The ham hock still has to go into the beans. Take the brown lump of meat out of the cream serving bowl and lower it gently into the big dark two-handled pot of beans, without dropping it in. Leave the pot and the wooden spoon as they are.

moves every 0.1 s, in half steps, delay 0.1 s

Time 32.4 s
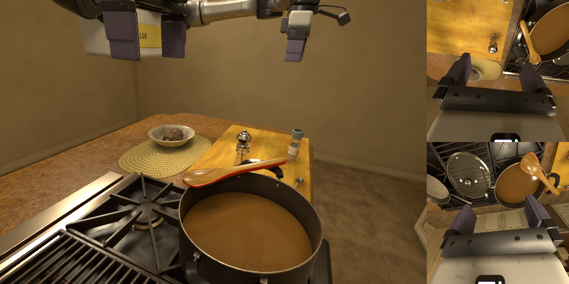C524 R479509332500600500540500592094e401439324 L557510410500600500460500408094e552465492

hold
R493512504
R481532508
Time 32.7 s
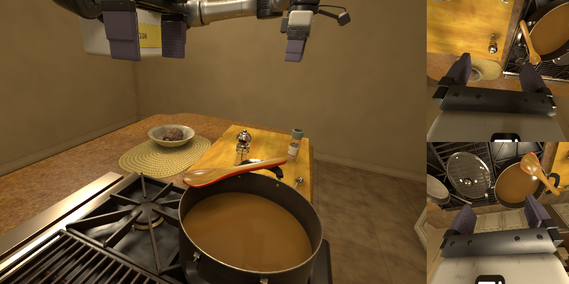C524 R478510333500600500540500592094e401440324 L557510410500600500460500408094e552465492

R467556511
R458574514
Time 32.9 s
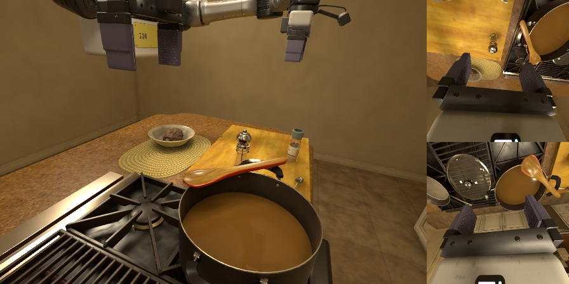C524 R474517334500600500540500592094e398444322 L557510410500600500460500408094e552465492

R452586517500502500500
R449592519500504500500
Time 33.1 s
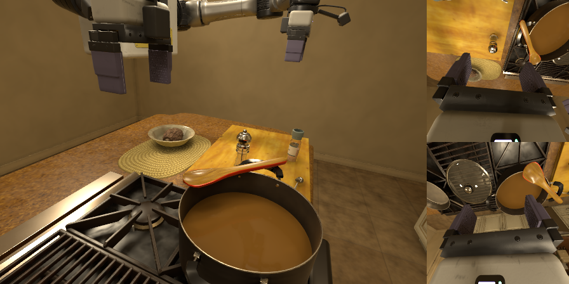C524 R470524335500600500541500591094e395450321 L557510410500600500460500408094e552465492

R447596520500510500500
R449596523500516500500
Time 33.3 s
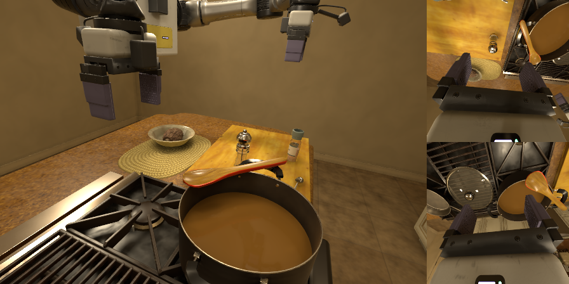C524 R463537338500600500545500589094e391457320 L557510410500600500460500408094e552465492

R451594527500522500500
R454594532500528500500
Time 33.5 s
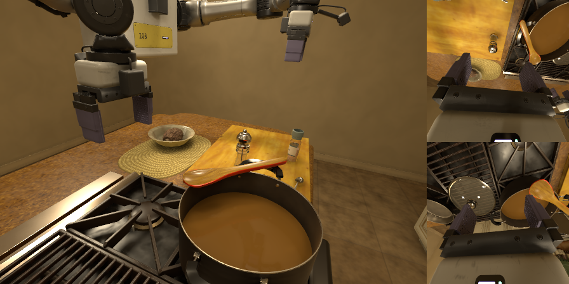C524 R458547341500600500553500585094e389462320 L557510410500600500460500408094e552465492

R456594540500532500500
R460592547500534500500
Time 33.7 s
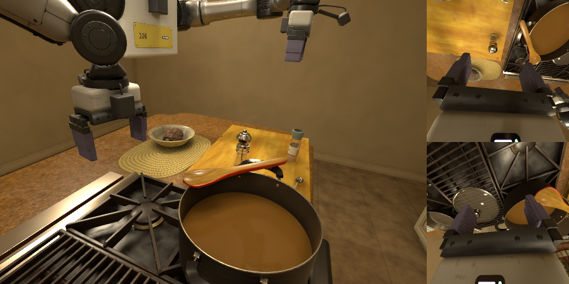C524 R453557345500600500562500578094e387469319 L557510410500600500460500408094e552465492

R465586558500534500500
R472582565500534500500
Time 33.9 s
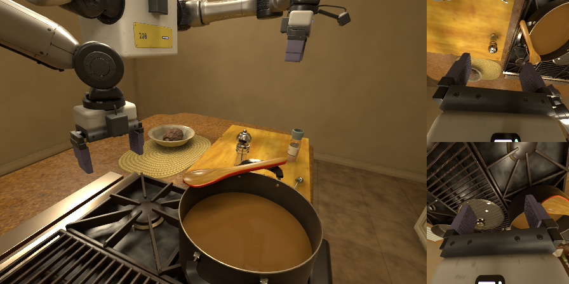C524 R451564350500600500570500572094e385480320 L557510410500600500460500408094e552465492

R479576575500534500500
R485570586500534500500
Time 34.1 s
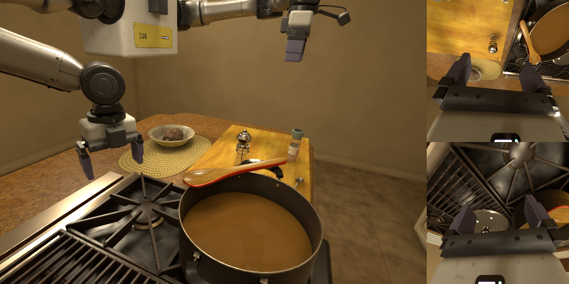C524 R448572357500600500578500562094e381495323 L557510410500600500460500408094e552465492

R492562593500534500500
R498554597500534500500e484646575
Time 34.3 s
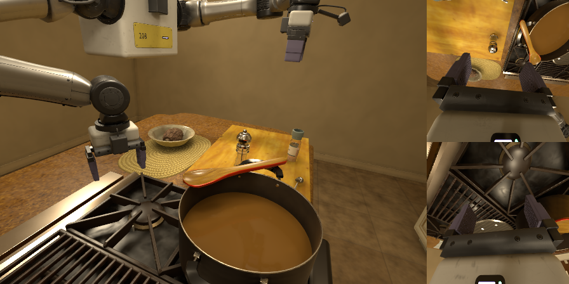C524 R447579367500600500585500552094e378511329 L557510410500600500460500408094e552465492

R506546599500534500500e494640585
R511538603500532500500e504630591
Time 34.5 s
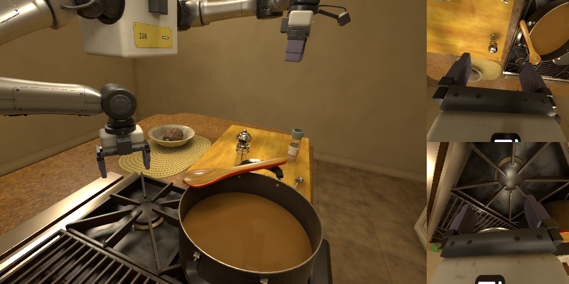C524 R447584378500600500591500541094e377526338 L557510410500600500460500408094e552465492

R516532605500532500500
R517528607500534500500
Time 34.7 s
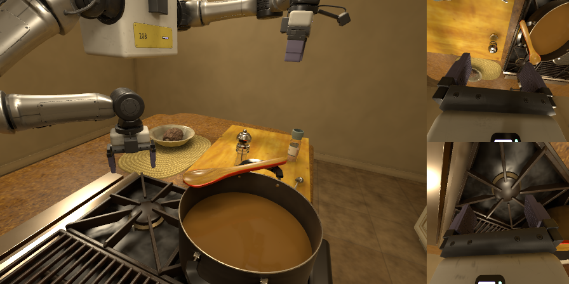C524 R449588389500600500596500530094e378539348 L557510410500600500460500408094e552465492

R520524608500534500500e534590591
R523520606500532500500e553570564
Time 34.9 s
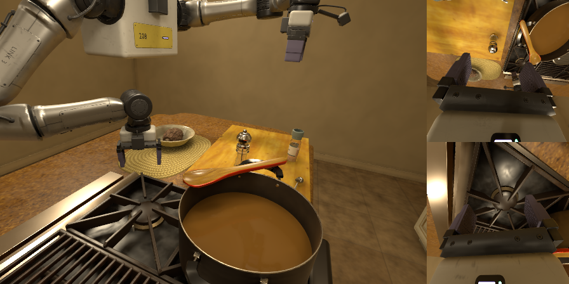C524 R451590401500600500599500517094e381549358 L557510411500600500460500408094e552465492

R528516606500532500500e589550525
R528512606500534500500e618536499
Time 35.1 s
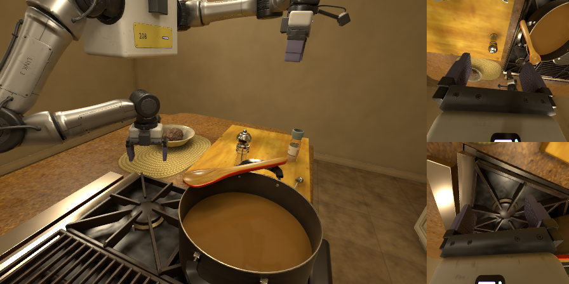C524 R453592412500600500600500505094e390555362 L557510411500600500460500408094e552464492

R530510605500534500500e627532504
R528510606503534501500e620534528
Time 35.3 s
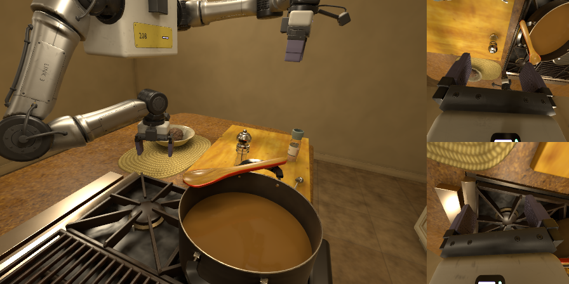C524 R457593423500600499600500493094e403558363 L557510410500600500460500408094e552464492

R529510607503534501500e606534549
R531508606501534502500e595532566
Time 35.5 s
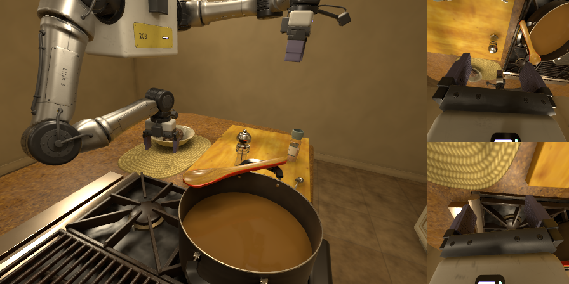C524 R459594434500600499598500480094e414562368 L557510410500600500460500408094e552465492

R533506607501532502500e592526573
R533504607503530501500e593518575
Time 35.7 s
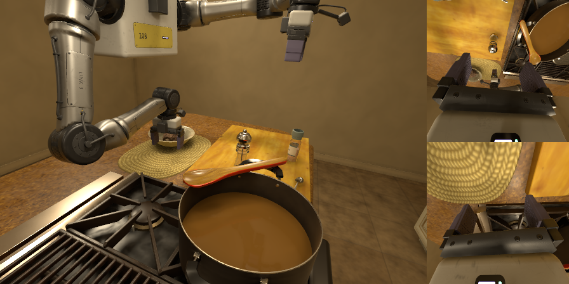C524 R464595449500600499594500466094e424565376 L557510410500600500460500408094e552464492

R534504604502526499500e597508573
R536504603500520500500e601498573
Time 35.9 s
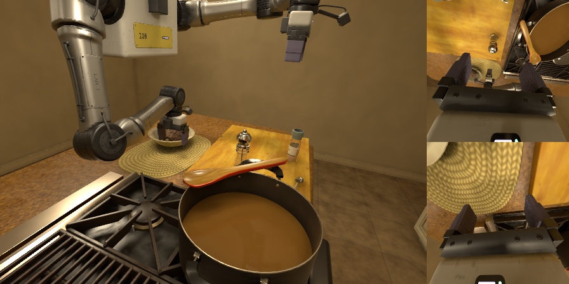C524 R466595457500600500591500459094e434566384 L557510410500600500460500408094e552465492

R537504605500512500500e604486573
R537504605502506499500e604476573
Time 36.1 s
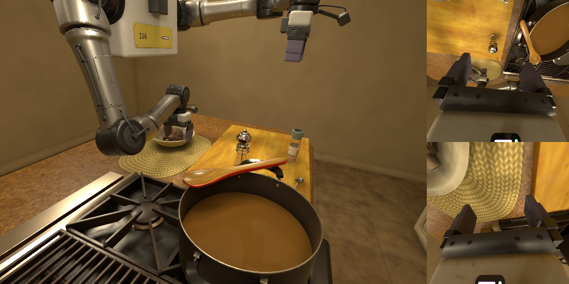C524 R471596471500600499589499454094e445565392 L557510410500600500460500408094e552464492

R533506594e595470569
R529506582e582468562
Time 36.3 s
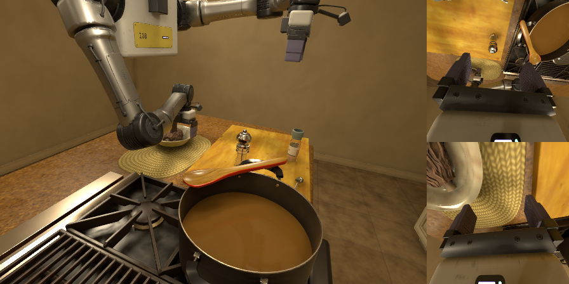C524 R474597481501600499589499454094e456562400 L557510410500600500460500408094e552464492

R522506565e566470550
R517506548e550472537
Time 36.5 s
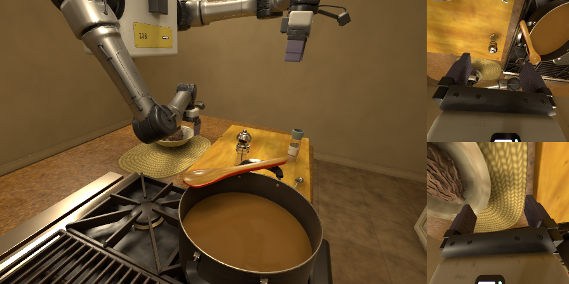C524 R476597486501600499589499454094e463558406 L557510411500600500460500408094e552465492

R510504527501500502500e529482520
Re513492507
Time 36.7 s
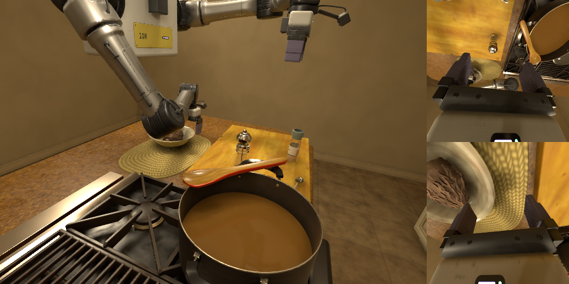C524 R477598490500600499589500454094e467556409 L557510410500600500460500408094e552464492

hold
hold
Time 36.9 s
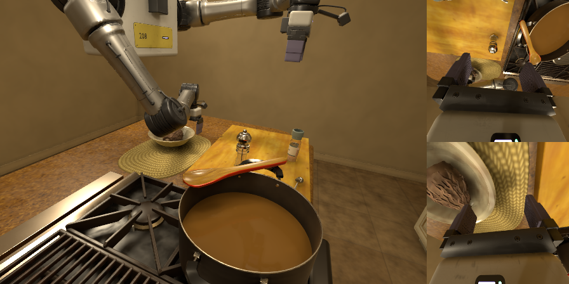C524 R477598490500600500589500454094e467556409 L557510410500600500460500408094e552465492

hold
B495500506
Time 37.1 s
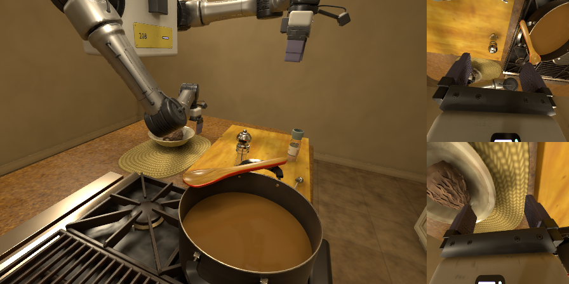C524 R477598490500600500589500454094e467556409 L557510410500600500460500408094e552465492

B484500521
B469500539
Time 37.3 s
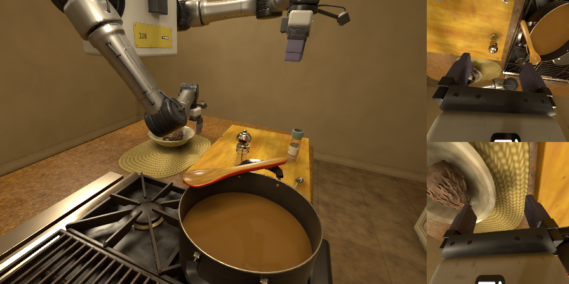C524 R475598491500600500590500456094e466556411 L556510414500600500462500407094e549465496

B458501552
B456502555
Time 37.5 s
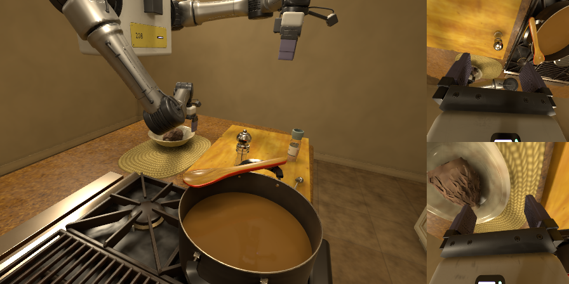C524 R465598499500600500593500463094e462556417 L552510428500600500469500405094e539465508

B462503549
B474504533
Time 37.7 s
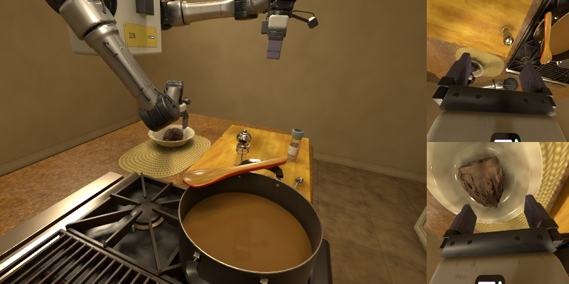C524 R454598506500600500595500470094e458556424 L546510441500600500477500403094e528465521

hold
hold
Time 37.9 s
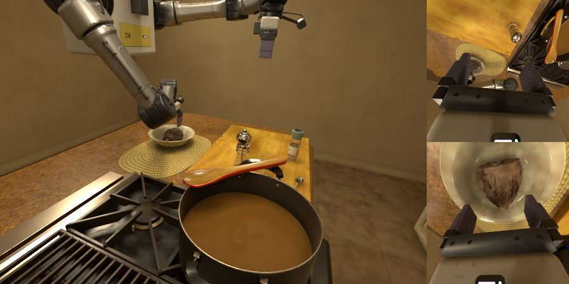C524 R450598509500600500596500472094e456556427 L544510447500600500479500402094e524465526

hold
hold
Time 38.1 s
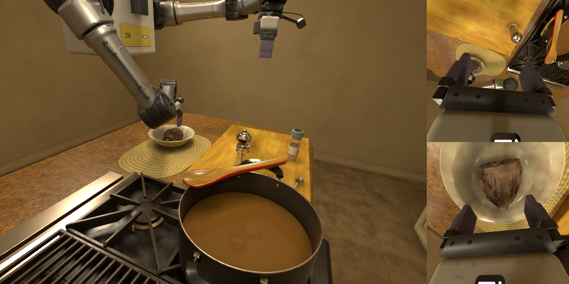C524 R452598507500600500596500472094e457556426 L545510445500600500479500402094e524465525

hold
hold
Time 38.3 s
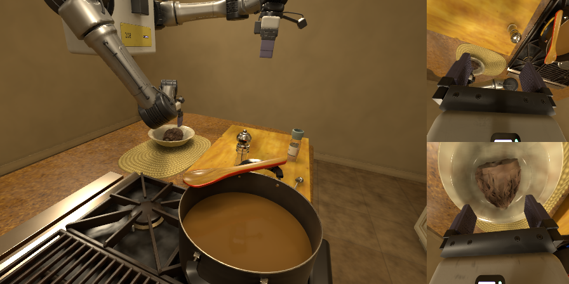C524 R451598507500600500596500472094e457556426 L545510445500600500479500402094e524465525

R501502497
R502516493e512494492
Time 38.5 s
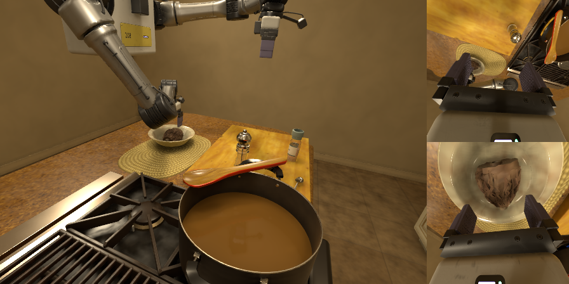C524 R451598507500600500596500472094e457556426 L545510445500600500479500402094e524465525

R506532486e521488485
R506540486500502500500e510494486
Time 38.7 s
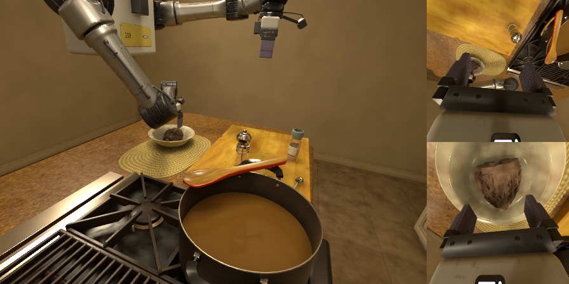C524 R452601506500600500596500472094e459555425 L545510445500600500479500402094e524465525

R501544491
R499544498
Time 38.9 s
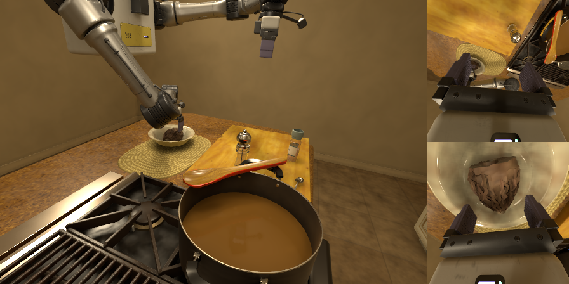C524 R452607505500600500596500471094e459555424 L545510445500600500479500402094e524465525

R500540500
R500536500
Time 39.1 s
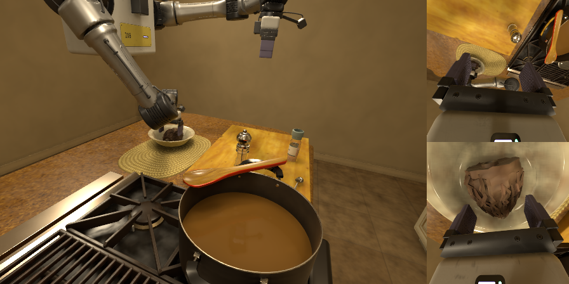C524 R452610505500600500596500471094e458556424 L545510445500600500479500402094e524465525

R500532500
R500528500
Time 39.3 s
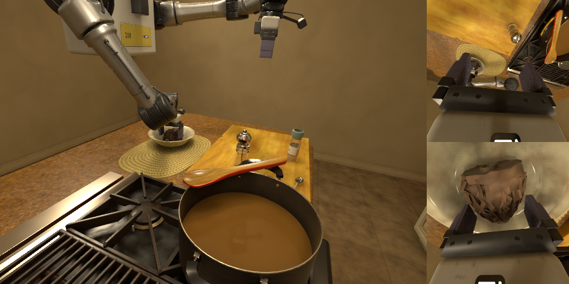C524 R452614505500600500596500471094e457556424 L545510445500600500479500402094e524465525

R500522500
R500518500
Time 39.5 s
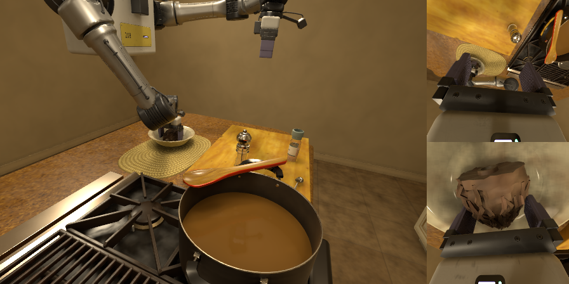C524 R452616505500600500596500471094e456557424 L545510445500600500479500402094e524465525

R498514501
R498508501
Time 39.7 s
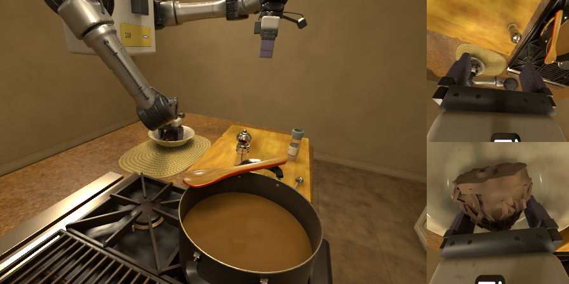C524 R452618505500600500596500471094e456557425 L545510445500600500479500402094e524465525

hold
R500502500
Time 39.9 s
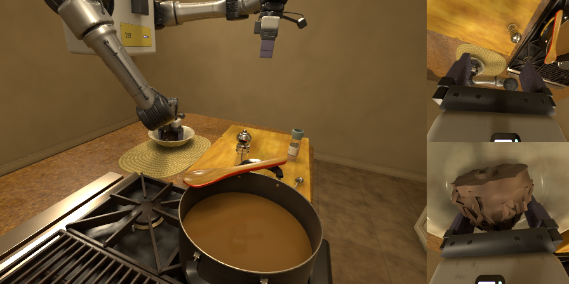C524 R452618505500600500596500471094e456557425 L545510445500600500479500402094e524465525

R500502500500500500494
hold
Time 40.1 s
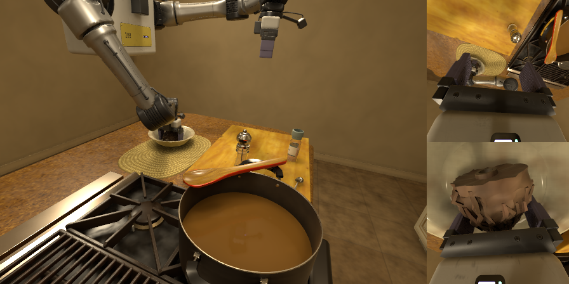C524 R452619505500600500596500471094e456557425 L545510445500600500479500402094e524465525

hold
hold
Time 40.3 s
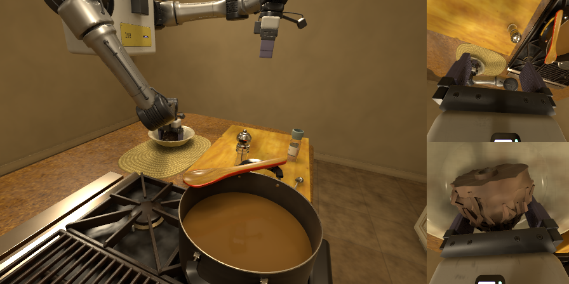C524 R452619505500600500596500471092e456557425 L545510445500600500479500402094e524465525

hold
R498498501500500500494
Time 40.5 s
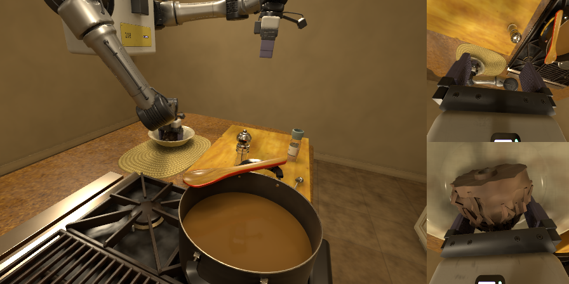C524 R452619505500600500596500471090e455557425 L545510445500600500479500402094e524465525

hold
R498498501500500500494
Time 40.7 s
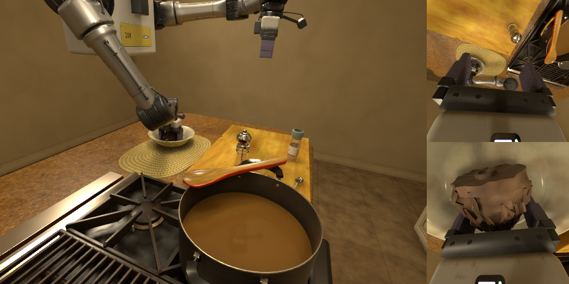C524 R452619505500600500596500471089e455557425 L545510445500600500479500402094e524465525

hold
R500498500500500500504
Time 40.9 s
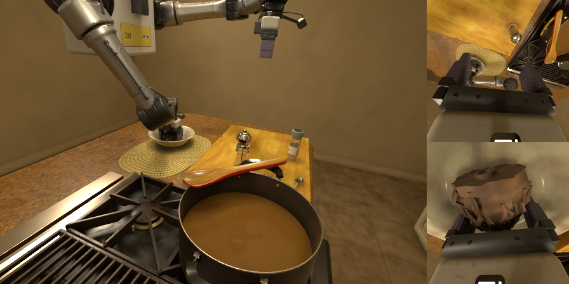C524 R452619505500600499596499471089e455557425 L545510445500600500479500402094e524465525

hold
hold
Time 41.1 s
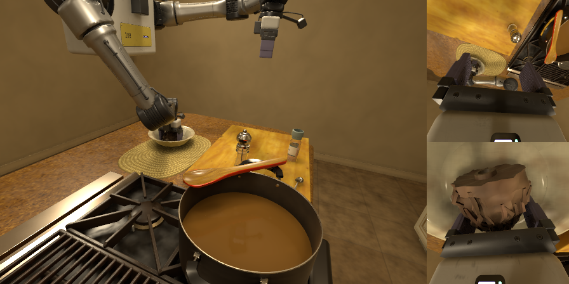C524 R452619505500600499596499471088e455557425 L545510445500600500479500402094e524465525

hold
hold
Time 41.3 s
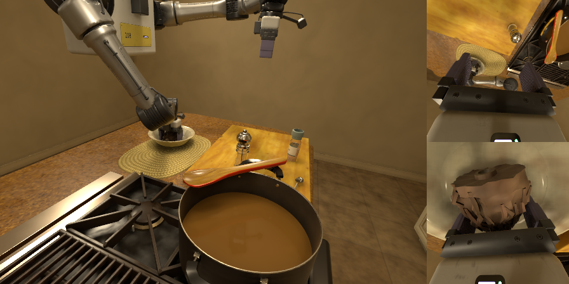C524 R452619505500600499596499471088e455557425 L545510445500600500479500402094e524465525

hold
hold
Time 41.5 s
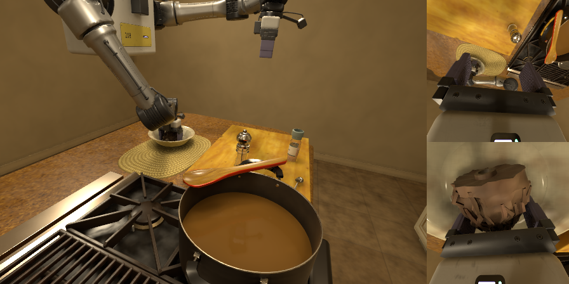C524 R452619505500600499596499471088e455557425 L545510445500600500479500402094e524465525

R500484500503500501500
R500468500
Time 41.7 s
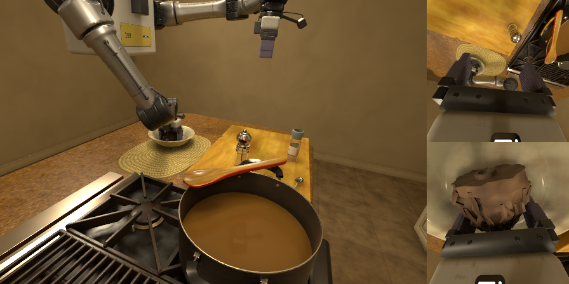C524 R452617505500600500596500471088e456557424 L545510445500600500479500402094e524465525

R502450499
R504436499
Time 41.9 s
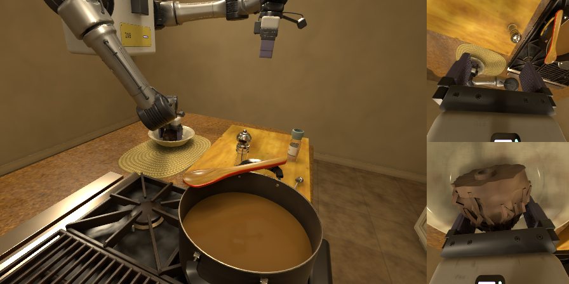C524 R452613505500600500596500471088e457556424 L545510445500600500479500402094e524465525

R506428492
R508430485
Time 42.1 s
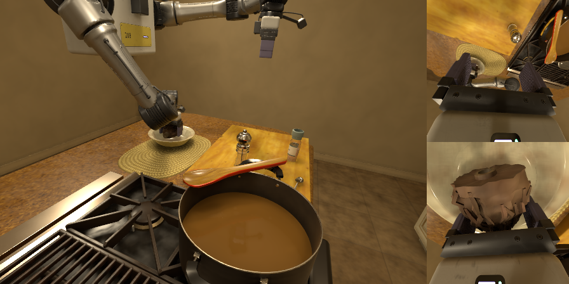C524 R453606504500600500596500471088e459555422 L545510445500600500479500402094e524465525

R509444481
R509460481e523484480
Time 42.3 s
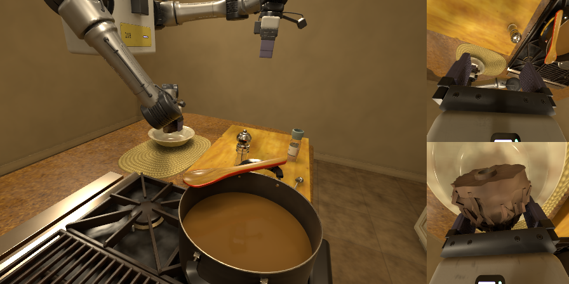C524 R454599502500600500596500471088e462553420 L545510445500600500479500402094e524465525

R505478488e517488488
R503492495e509494495
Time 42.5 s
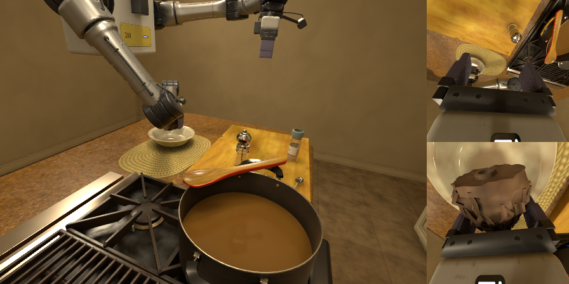C524 R454597500500600500596500471088e464552419 L545510445500600500479500402094e524465525

hold
hold
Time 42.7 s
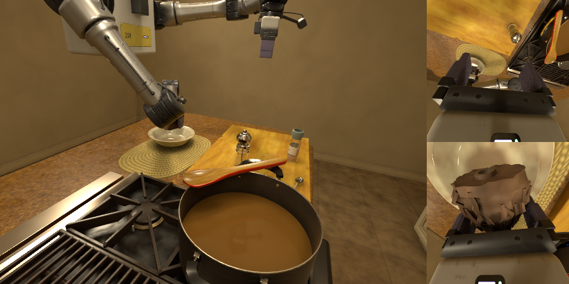C524 R454597500500600500596500471088e464552419 L545510445500600500479500402094e524465525

hold
hold
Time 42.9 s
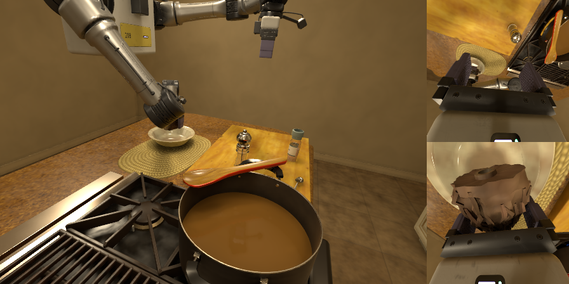C524 R454597500500600500596500471088e464552419 L545510445500600500479500402094e524465525

R501498502
hold
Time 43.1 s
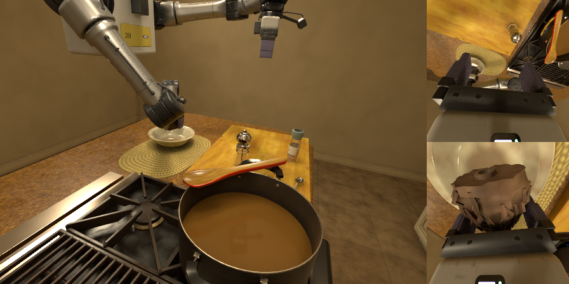C524 R454597500500600500596500471088e464552419 L545510445500600500479500402094e524465525

hold
R500498500
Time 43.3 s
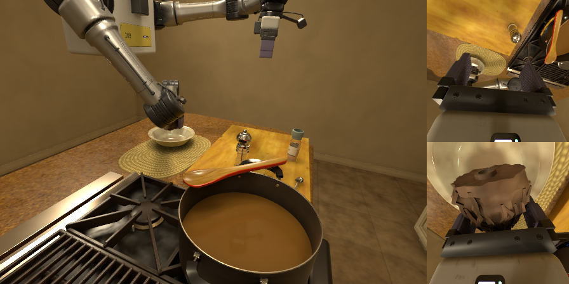C524 R454597500500600500596500471088e464552419 L545510445500600500479500402094e524465525

hold
hold
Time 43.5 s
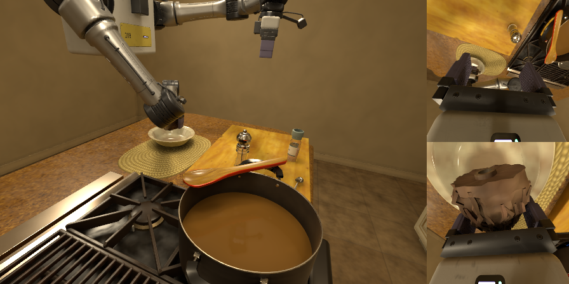C524 R454597500500600500596500471088e464552419 L545510445500600500479500402094e524465525

R508488479
R517478455
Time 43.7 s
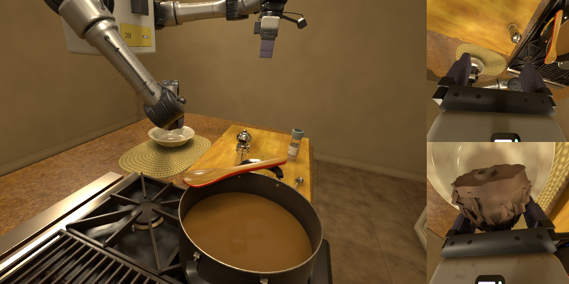C524 R455596498500600500596500471088e464551417 L545510446500600500479500402094e524465525

R529470430500502500500
R535468416500504500500
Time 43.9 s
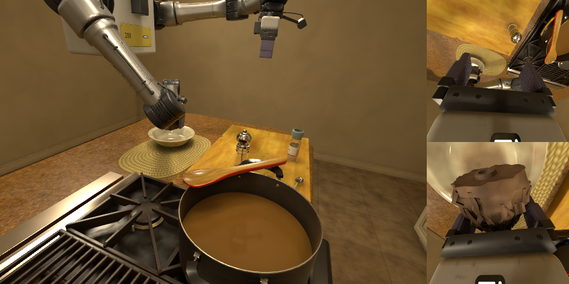C524 R458593490500600500595500470088e466550410 L545510445500600500479500402094e524465525

R537468405500506500500
R540468400500510500500
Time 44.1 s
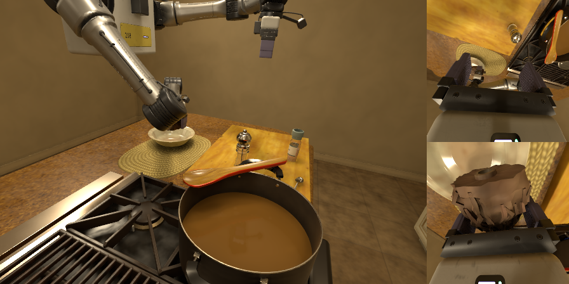C524 R462590479500600500595500467088e468547400 L545510445500600500479500402094e524465525

R540470400500512500500
R539470398500514500500
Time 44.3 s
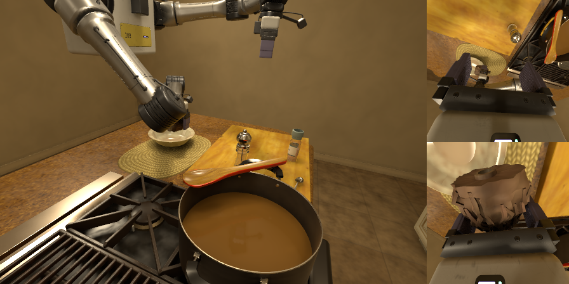C524 R467587468500600501593501463088e468544389 L545510445500600500479500402094e524465525

R538468398500514500500
R539466398499514498500
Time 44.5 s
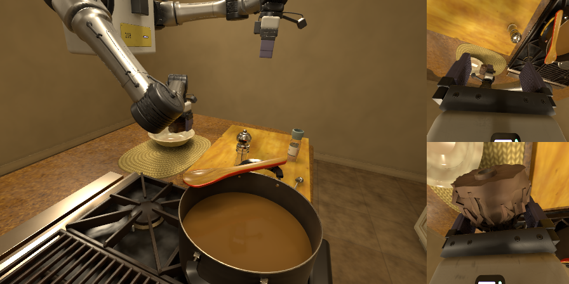C524 R470584460500600501591501459088e466540378 L545510445500600500479500402094e524465525

R540466400500514500500
R538464400500514500500
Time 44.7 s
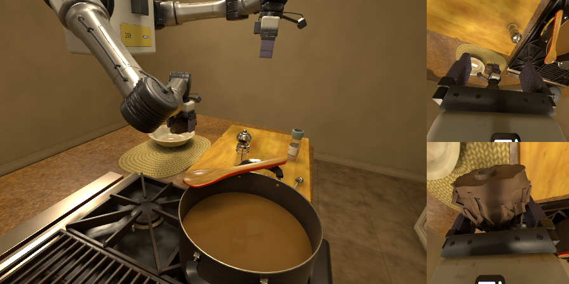C524 R474581450500600501589500455088e464535368 L545510445500600500479500402094e524465525

R538460400500514500500
R538458400500514500500
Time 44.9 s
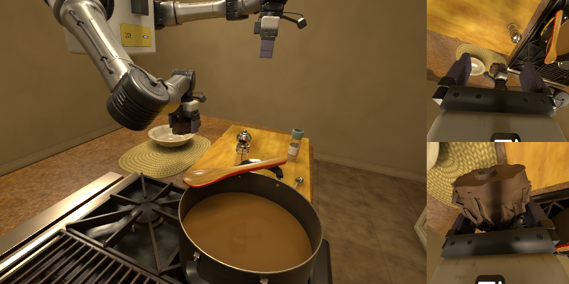C524 R478577439500600501587501450088e461529359 L545510445500600500479500402094e524465525

R539458402500514500500
R538456400499516498500
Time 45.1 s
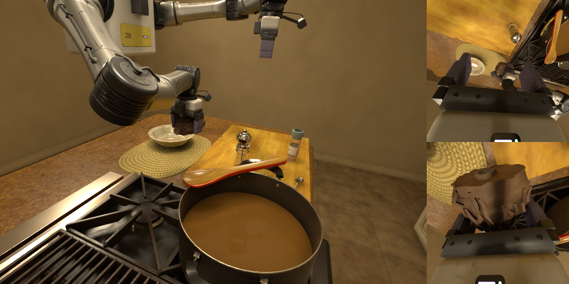C524 R483572426500600501583501444088e457523351 L545510445500600500479500402094e524465525

R540456400499516498500
R538458400500514500500
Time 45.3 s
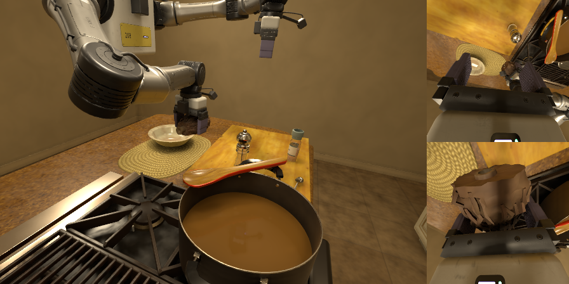C524 R486568418500600501581500441088e452517344 L545510445500600500479500402094e524465525

R539458402500514500500
R538458400500514500500
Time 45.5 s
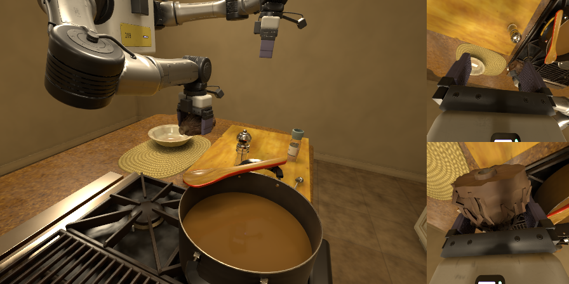C524 R490564408500600501578501437088e447512338 L545510445500600500479500402094e524465525

R540460400500514500500
R540462400500514500500
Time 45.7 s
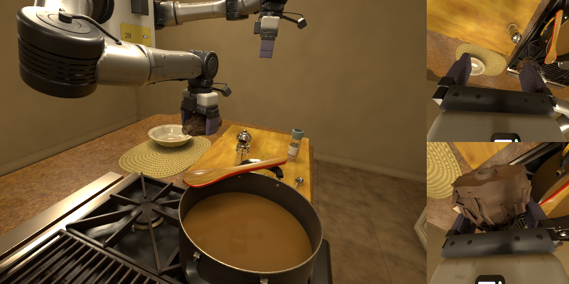C524 R496559394499600501573501432088e443507334 L545510445500600500479500402094e524465525

R540464400499514498500
R539468398499514498500
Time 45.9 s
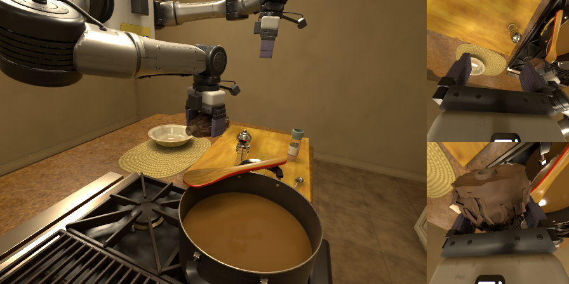C524 R499556386500600501571501429088e439503331 L545510445500600500479500402094e524465525

R541472395499514498500
R541478395500514500500e483468486
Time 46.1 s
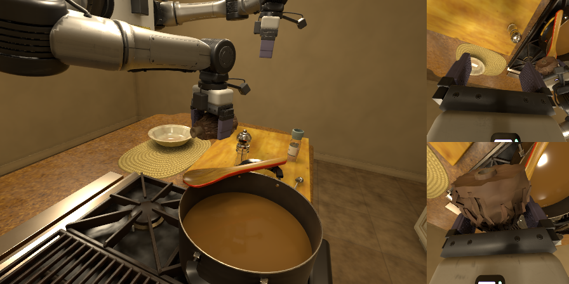C524 R503554375500600501567501426088e436500329 L545510445500600500479500402094e524465525

R539484396500514500500e489476491
R540492393499510498500e494486495
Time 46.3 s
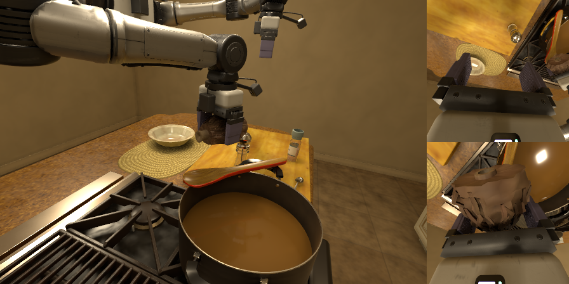C524 R509552361499600501562501422088e435497328 L545510445500600500479500402094e524465525

R539506396499506498500
R538516398499504498500
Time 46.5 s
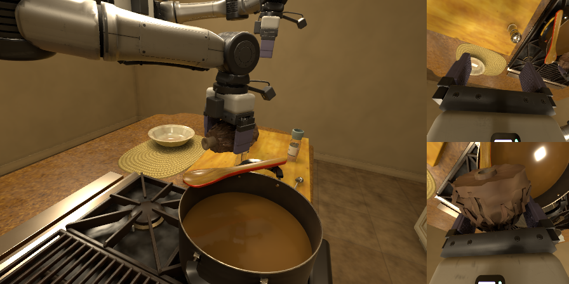C524 R512553353500600501561501421088e435497328 L545510445500600500479500402094e524464525

R533528410
R527538425
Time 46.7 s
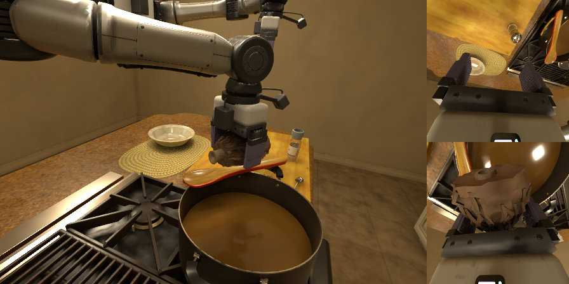C524 R516557341500600501560501420088e436497329 L545510445500600500479500402094e524464525

R521544445
R515542462
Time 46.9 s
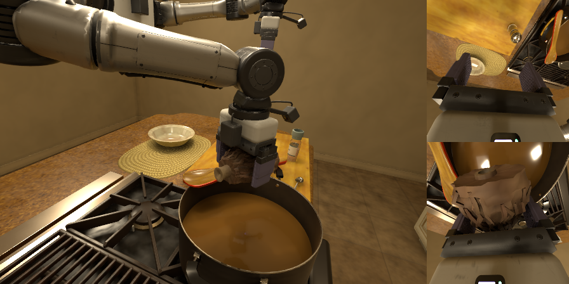C524 R518562336500600501560501420088e438499330 L545510445500600500479500402094e524465525

R508534479
R505522490
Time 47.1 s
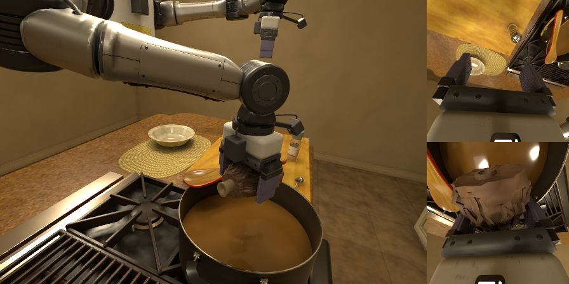C524 R519565334500600501560501420088e439501331 L545510445500600500479500402094e524464525

R503510497
R501504497
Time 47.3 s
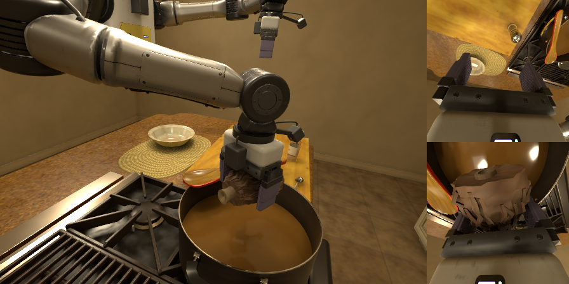C524 R519566334500600500560500420088e439502331 L545510446500600500479500402094e524464525

hold
hold
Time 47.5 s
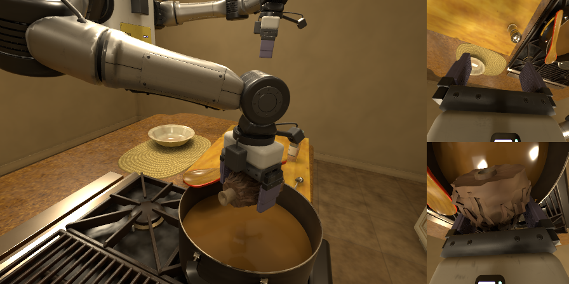C524 R519567333500600500560500420088e439502331 L545510445500600500479500402094e524464525

hold
R502516499
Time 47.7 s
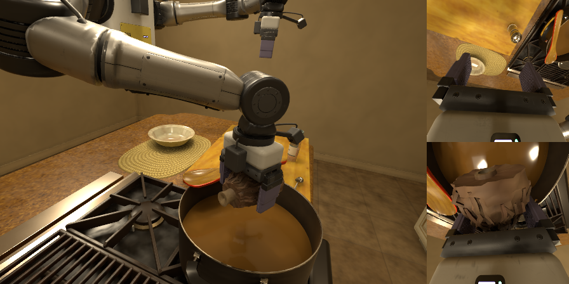C524 R519567333500600500560500420088e439502331 L545510445500600500479500402094e524464525

R502538499
R501554502500500500500
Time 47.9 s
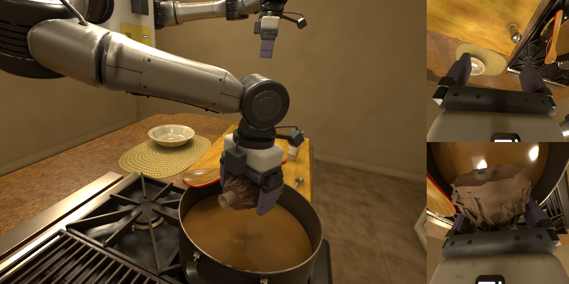C524 R519572333500600500560500420088e440504332 L545510446500600500479500402094e524465525

R502554499
R499554498
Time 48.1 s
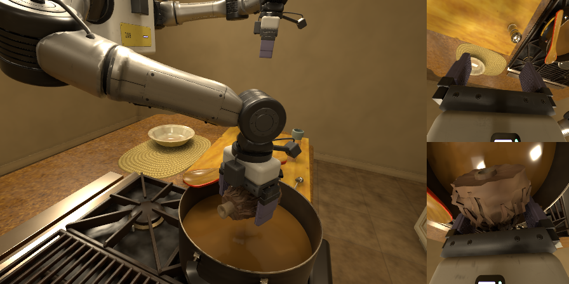C524 R519579333500600500560500420088e441506333 L545510446500600500479500402094e524465525

R500552500
R500548500
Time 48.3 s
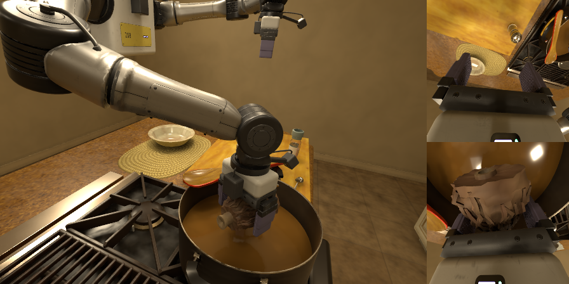C524 R519583333500600500560500420088e442509335 L545510445500600500479500402094e524464525

R502544499
R502540499
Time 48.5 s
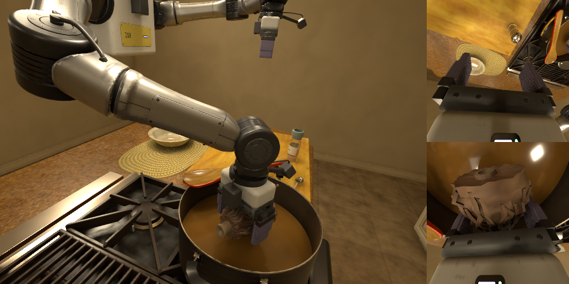C524 R519589333500600500560500420088e444511336 L545510445500600500479500402094e524464525

R500538500
R500534500
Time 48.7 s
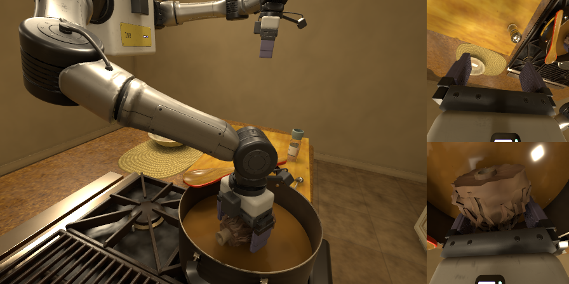C524 R519593334500600500560500420088e445513338 L545510445500600500479500402094e524464525

R499532498
R502528499
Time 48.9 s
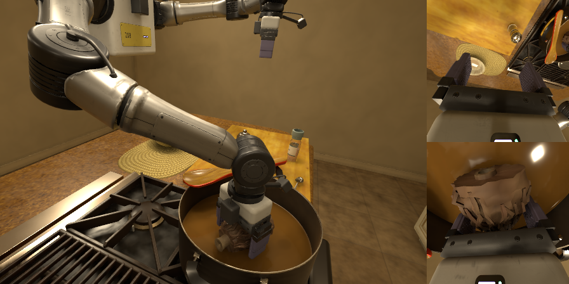C524 R519598333500600500560500420088e445515339 L545510445500600500479500402094e524464525

R502524499
R500522500
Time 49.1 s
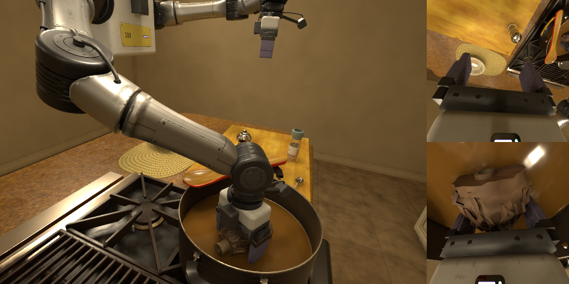C524 R519600333500600500560500420088e446517340 L545510445500600500479500402094e524464525

R500520500
R500518500
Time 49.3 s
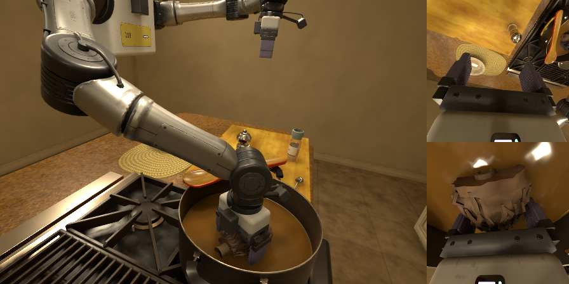C524 R519602333500600500560500420088e447518341 L545510445500600500479500402094e524464525

R500514500
hold
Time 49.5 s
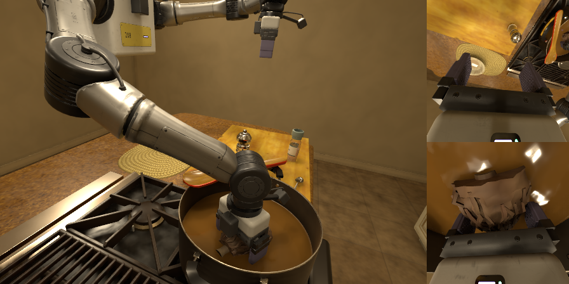C524 R520603333501600500560500420088e447519342 L545510445500600500479500402094e524464525

hold
hold
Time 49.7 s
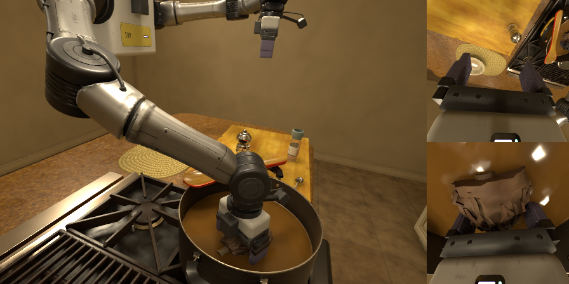C524 R520603333501600501560500420088e447519342 L545510445500600500479500402094e524465525

R498508501499500503510
hold
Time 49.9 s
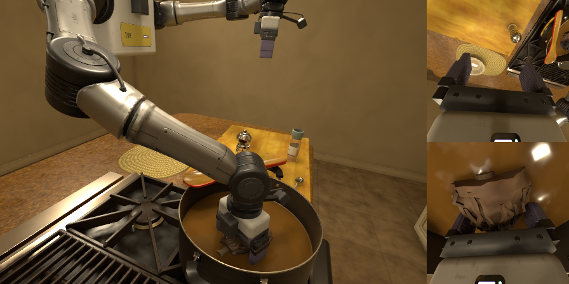C524 R520603333500600500560500420088e448519342 L545510445500600500479500402094e524465525

hold
R496506501
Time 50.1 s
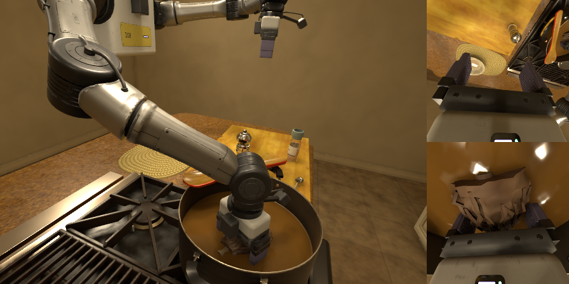C524 R519604333500600500560500420094e448519342 L545510445500600500479500402094e524465525

hold
hold
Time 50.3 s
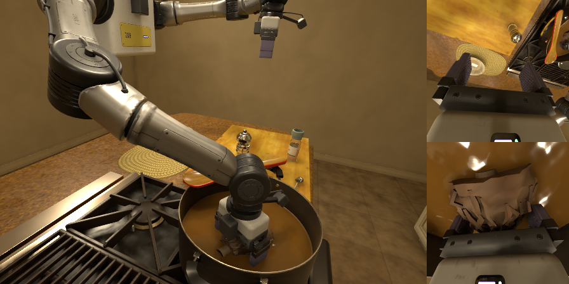C524 R519604333500600500560500420094e448519342 L545510445500600500479500402094e524465525

R500496500
R500484500
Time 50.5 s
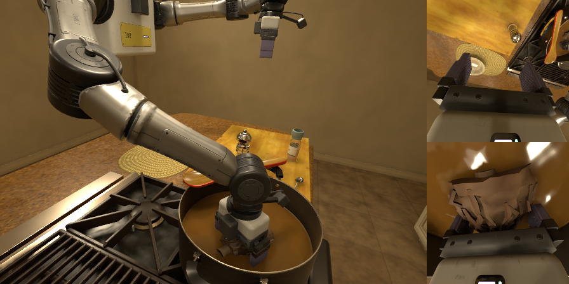C524 R519604333500600500560500420094e448519342 L545510445500600500479500402094e524465525

R500470500
R500458500
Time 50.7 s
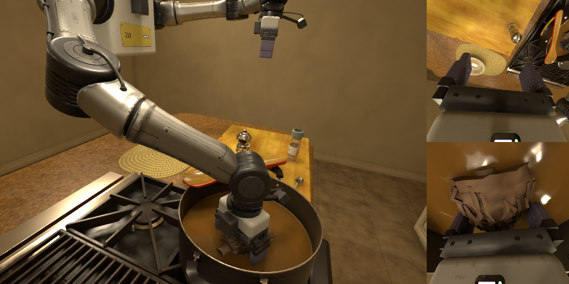C524 R519601333500600500560500420094e447518341 L545510445500600500479500402094e524464525

R500446500
R500434500
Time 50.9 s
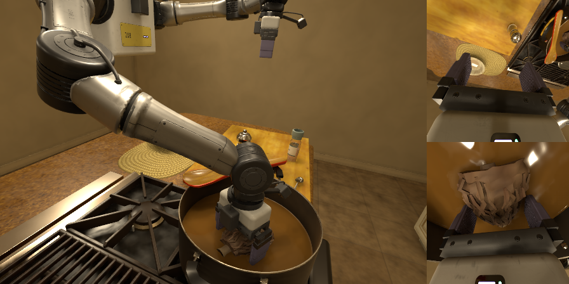C524 R519596334500600500560500420094e445515339 L545510445500600500479500402094e524464525

R499422498
R499412498
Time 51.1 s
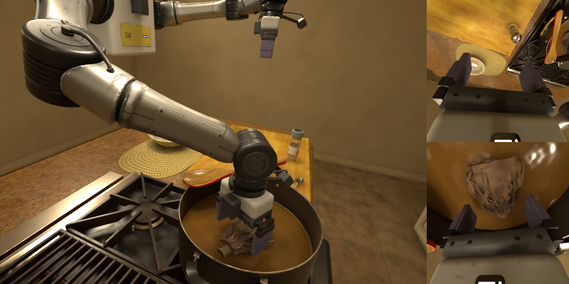C524 R519587333500600500560500420094e443511336 L545510445500600500479500402094e524465525

R500404500
R501402502
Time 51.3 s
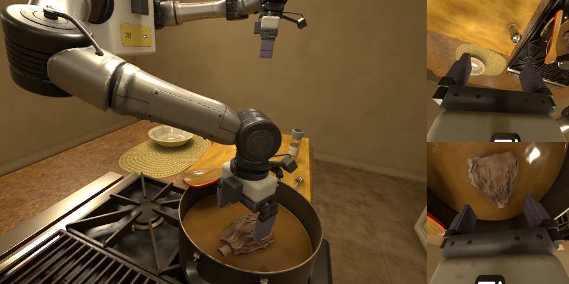C524 R519577333500600500560500420094e441506333 L545510445500600500479500402094e524465525

R500406500
R500416500
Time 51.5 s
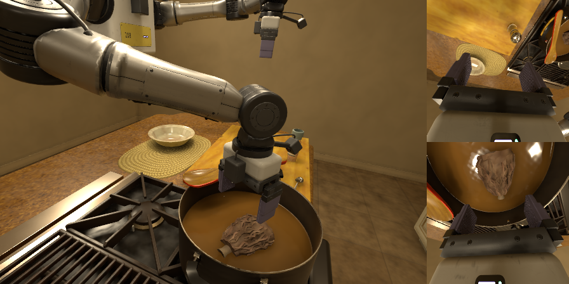C524 R519567333500600500560500420094e439502331 L545510445500600500479500402094e524465525

R500430500
R500446500
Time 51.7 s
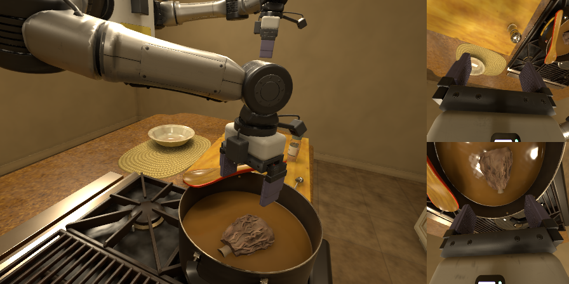C524 R519558333500600500560500420094e439499330 L545510445500600500479500402094e524465525

R500464500
R500482500
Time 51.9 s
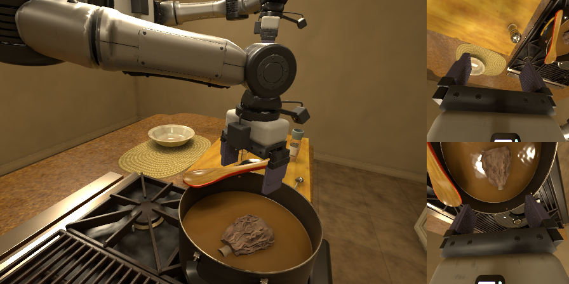C524 R519555333500600500560500420094e438498330 L545510445500600500479500402094e524465525

hold
hold
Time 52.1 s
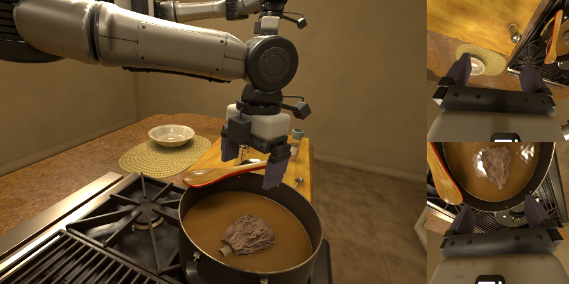C524 R519554333500600500560500420094e438498330 L545510445500600500479500402094e524465525

R500502500
hold
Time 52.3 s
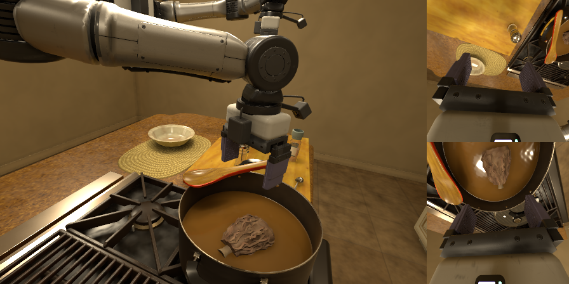C524 R519554333500600500560500420094e438498330 L545510445500600500479500402094e524464525

hold
hold
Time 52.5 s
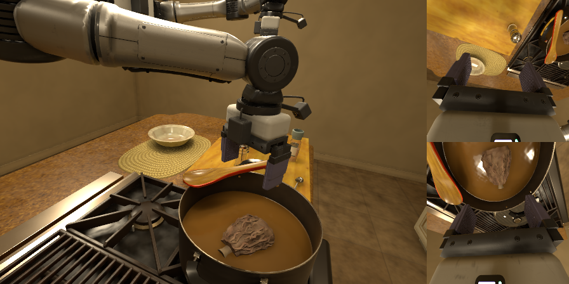C524 R519554333500600500560500420094e438498330 L545510445500600500479500402094e524464525

hold
hold
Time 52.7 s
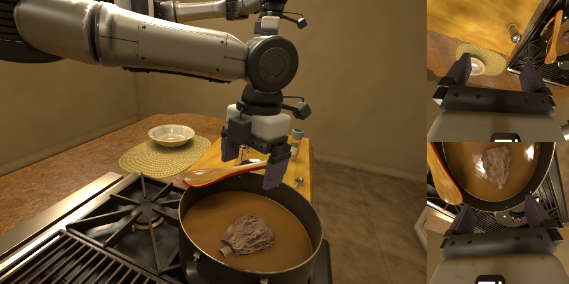C524 R519554333500600500560500420094e438498330 L545510445500600500479500402094e524464525

hold
hold
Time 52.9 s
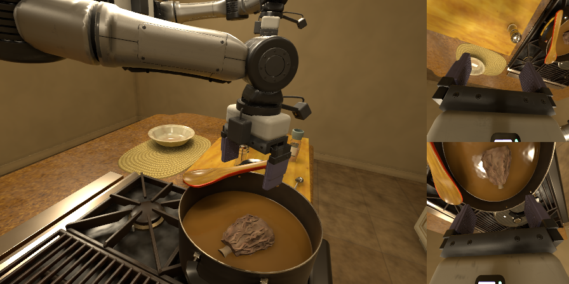C524 R519554333500600500560500420094e438498330 L545510445500600500479500402094e524464525

hold
hold
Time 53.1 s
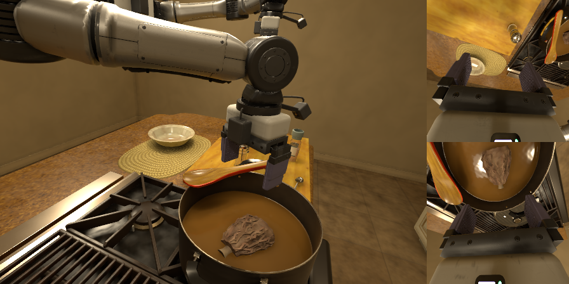C524 R519554333500600500560500420094e438498330 L545510445500600500479500402094e524464525

hold
hold
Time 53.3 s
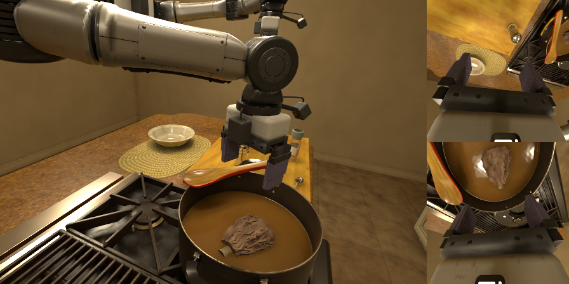C524 R519554333500600500560500420094e438498330 L545510445500600500479500402094e524464525

hold
hold
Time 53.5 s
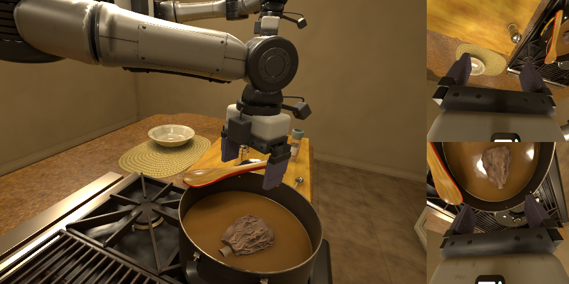C524 R519554333500600500560500420094e438498330 L545510445500600500479500402094e524464525

hold
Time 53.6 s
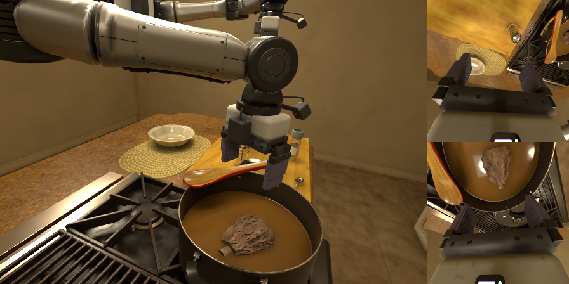C524 R519554333500600500560500420094e438498330 L545510445500600500479500402094e524464525

hold
hold
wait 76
done
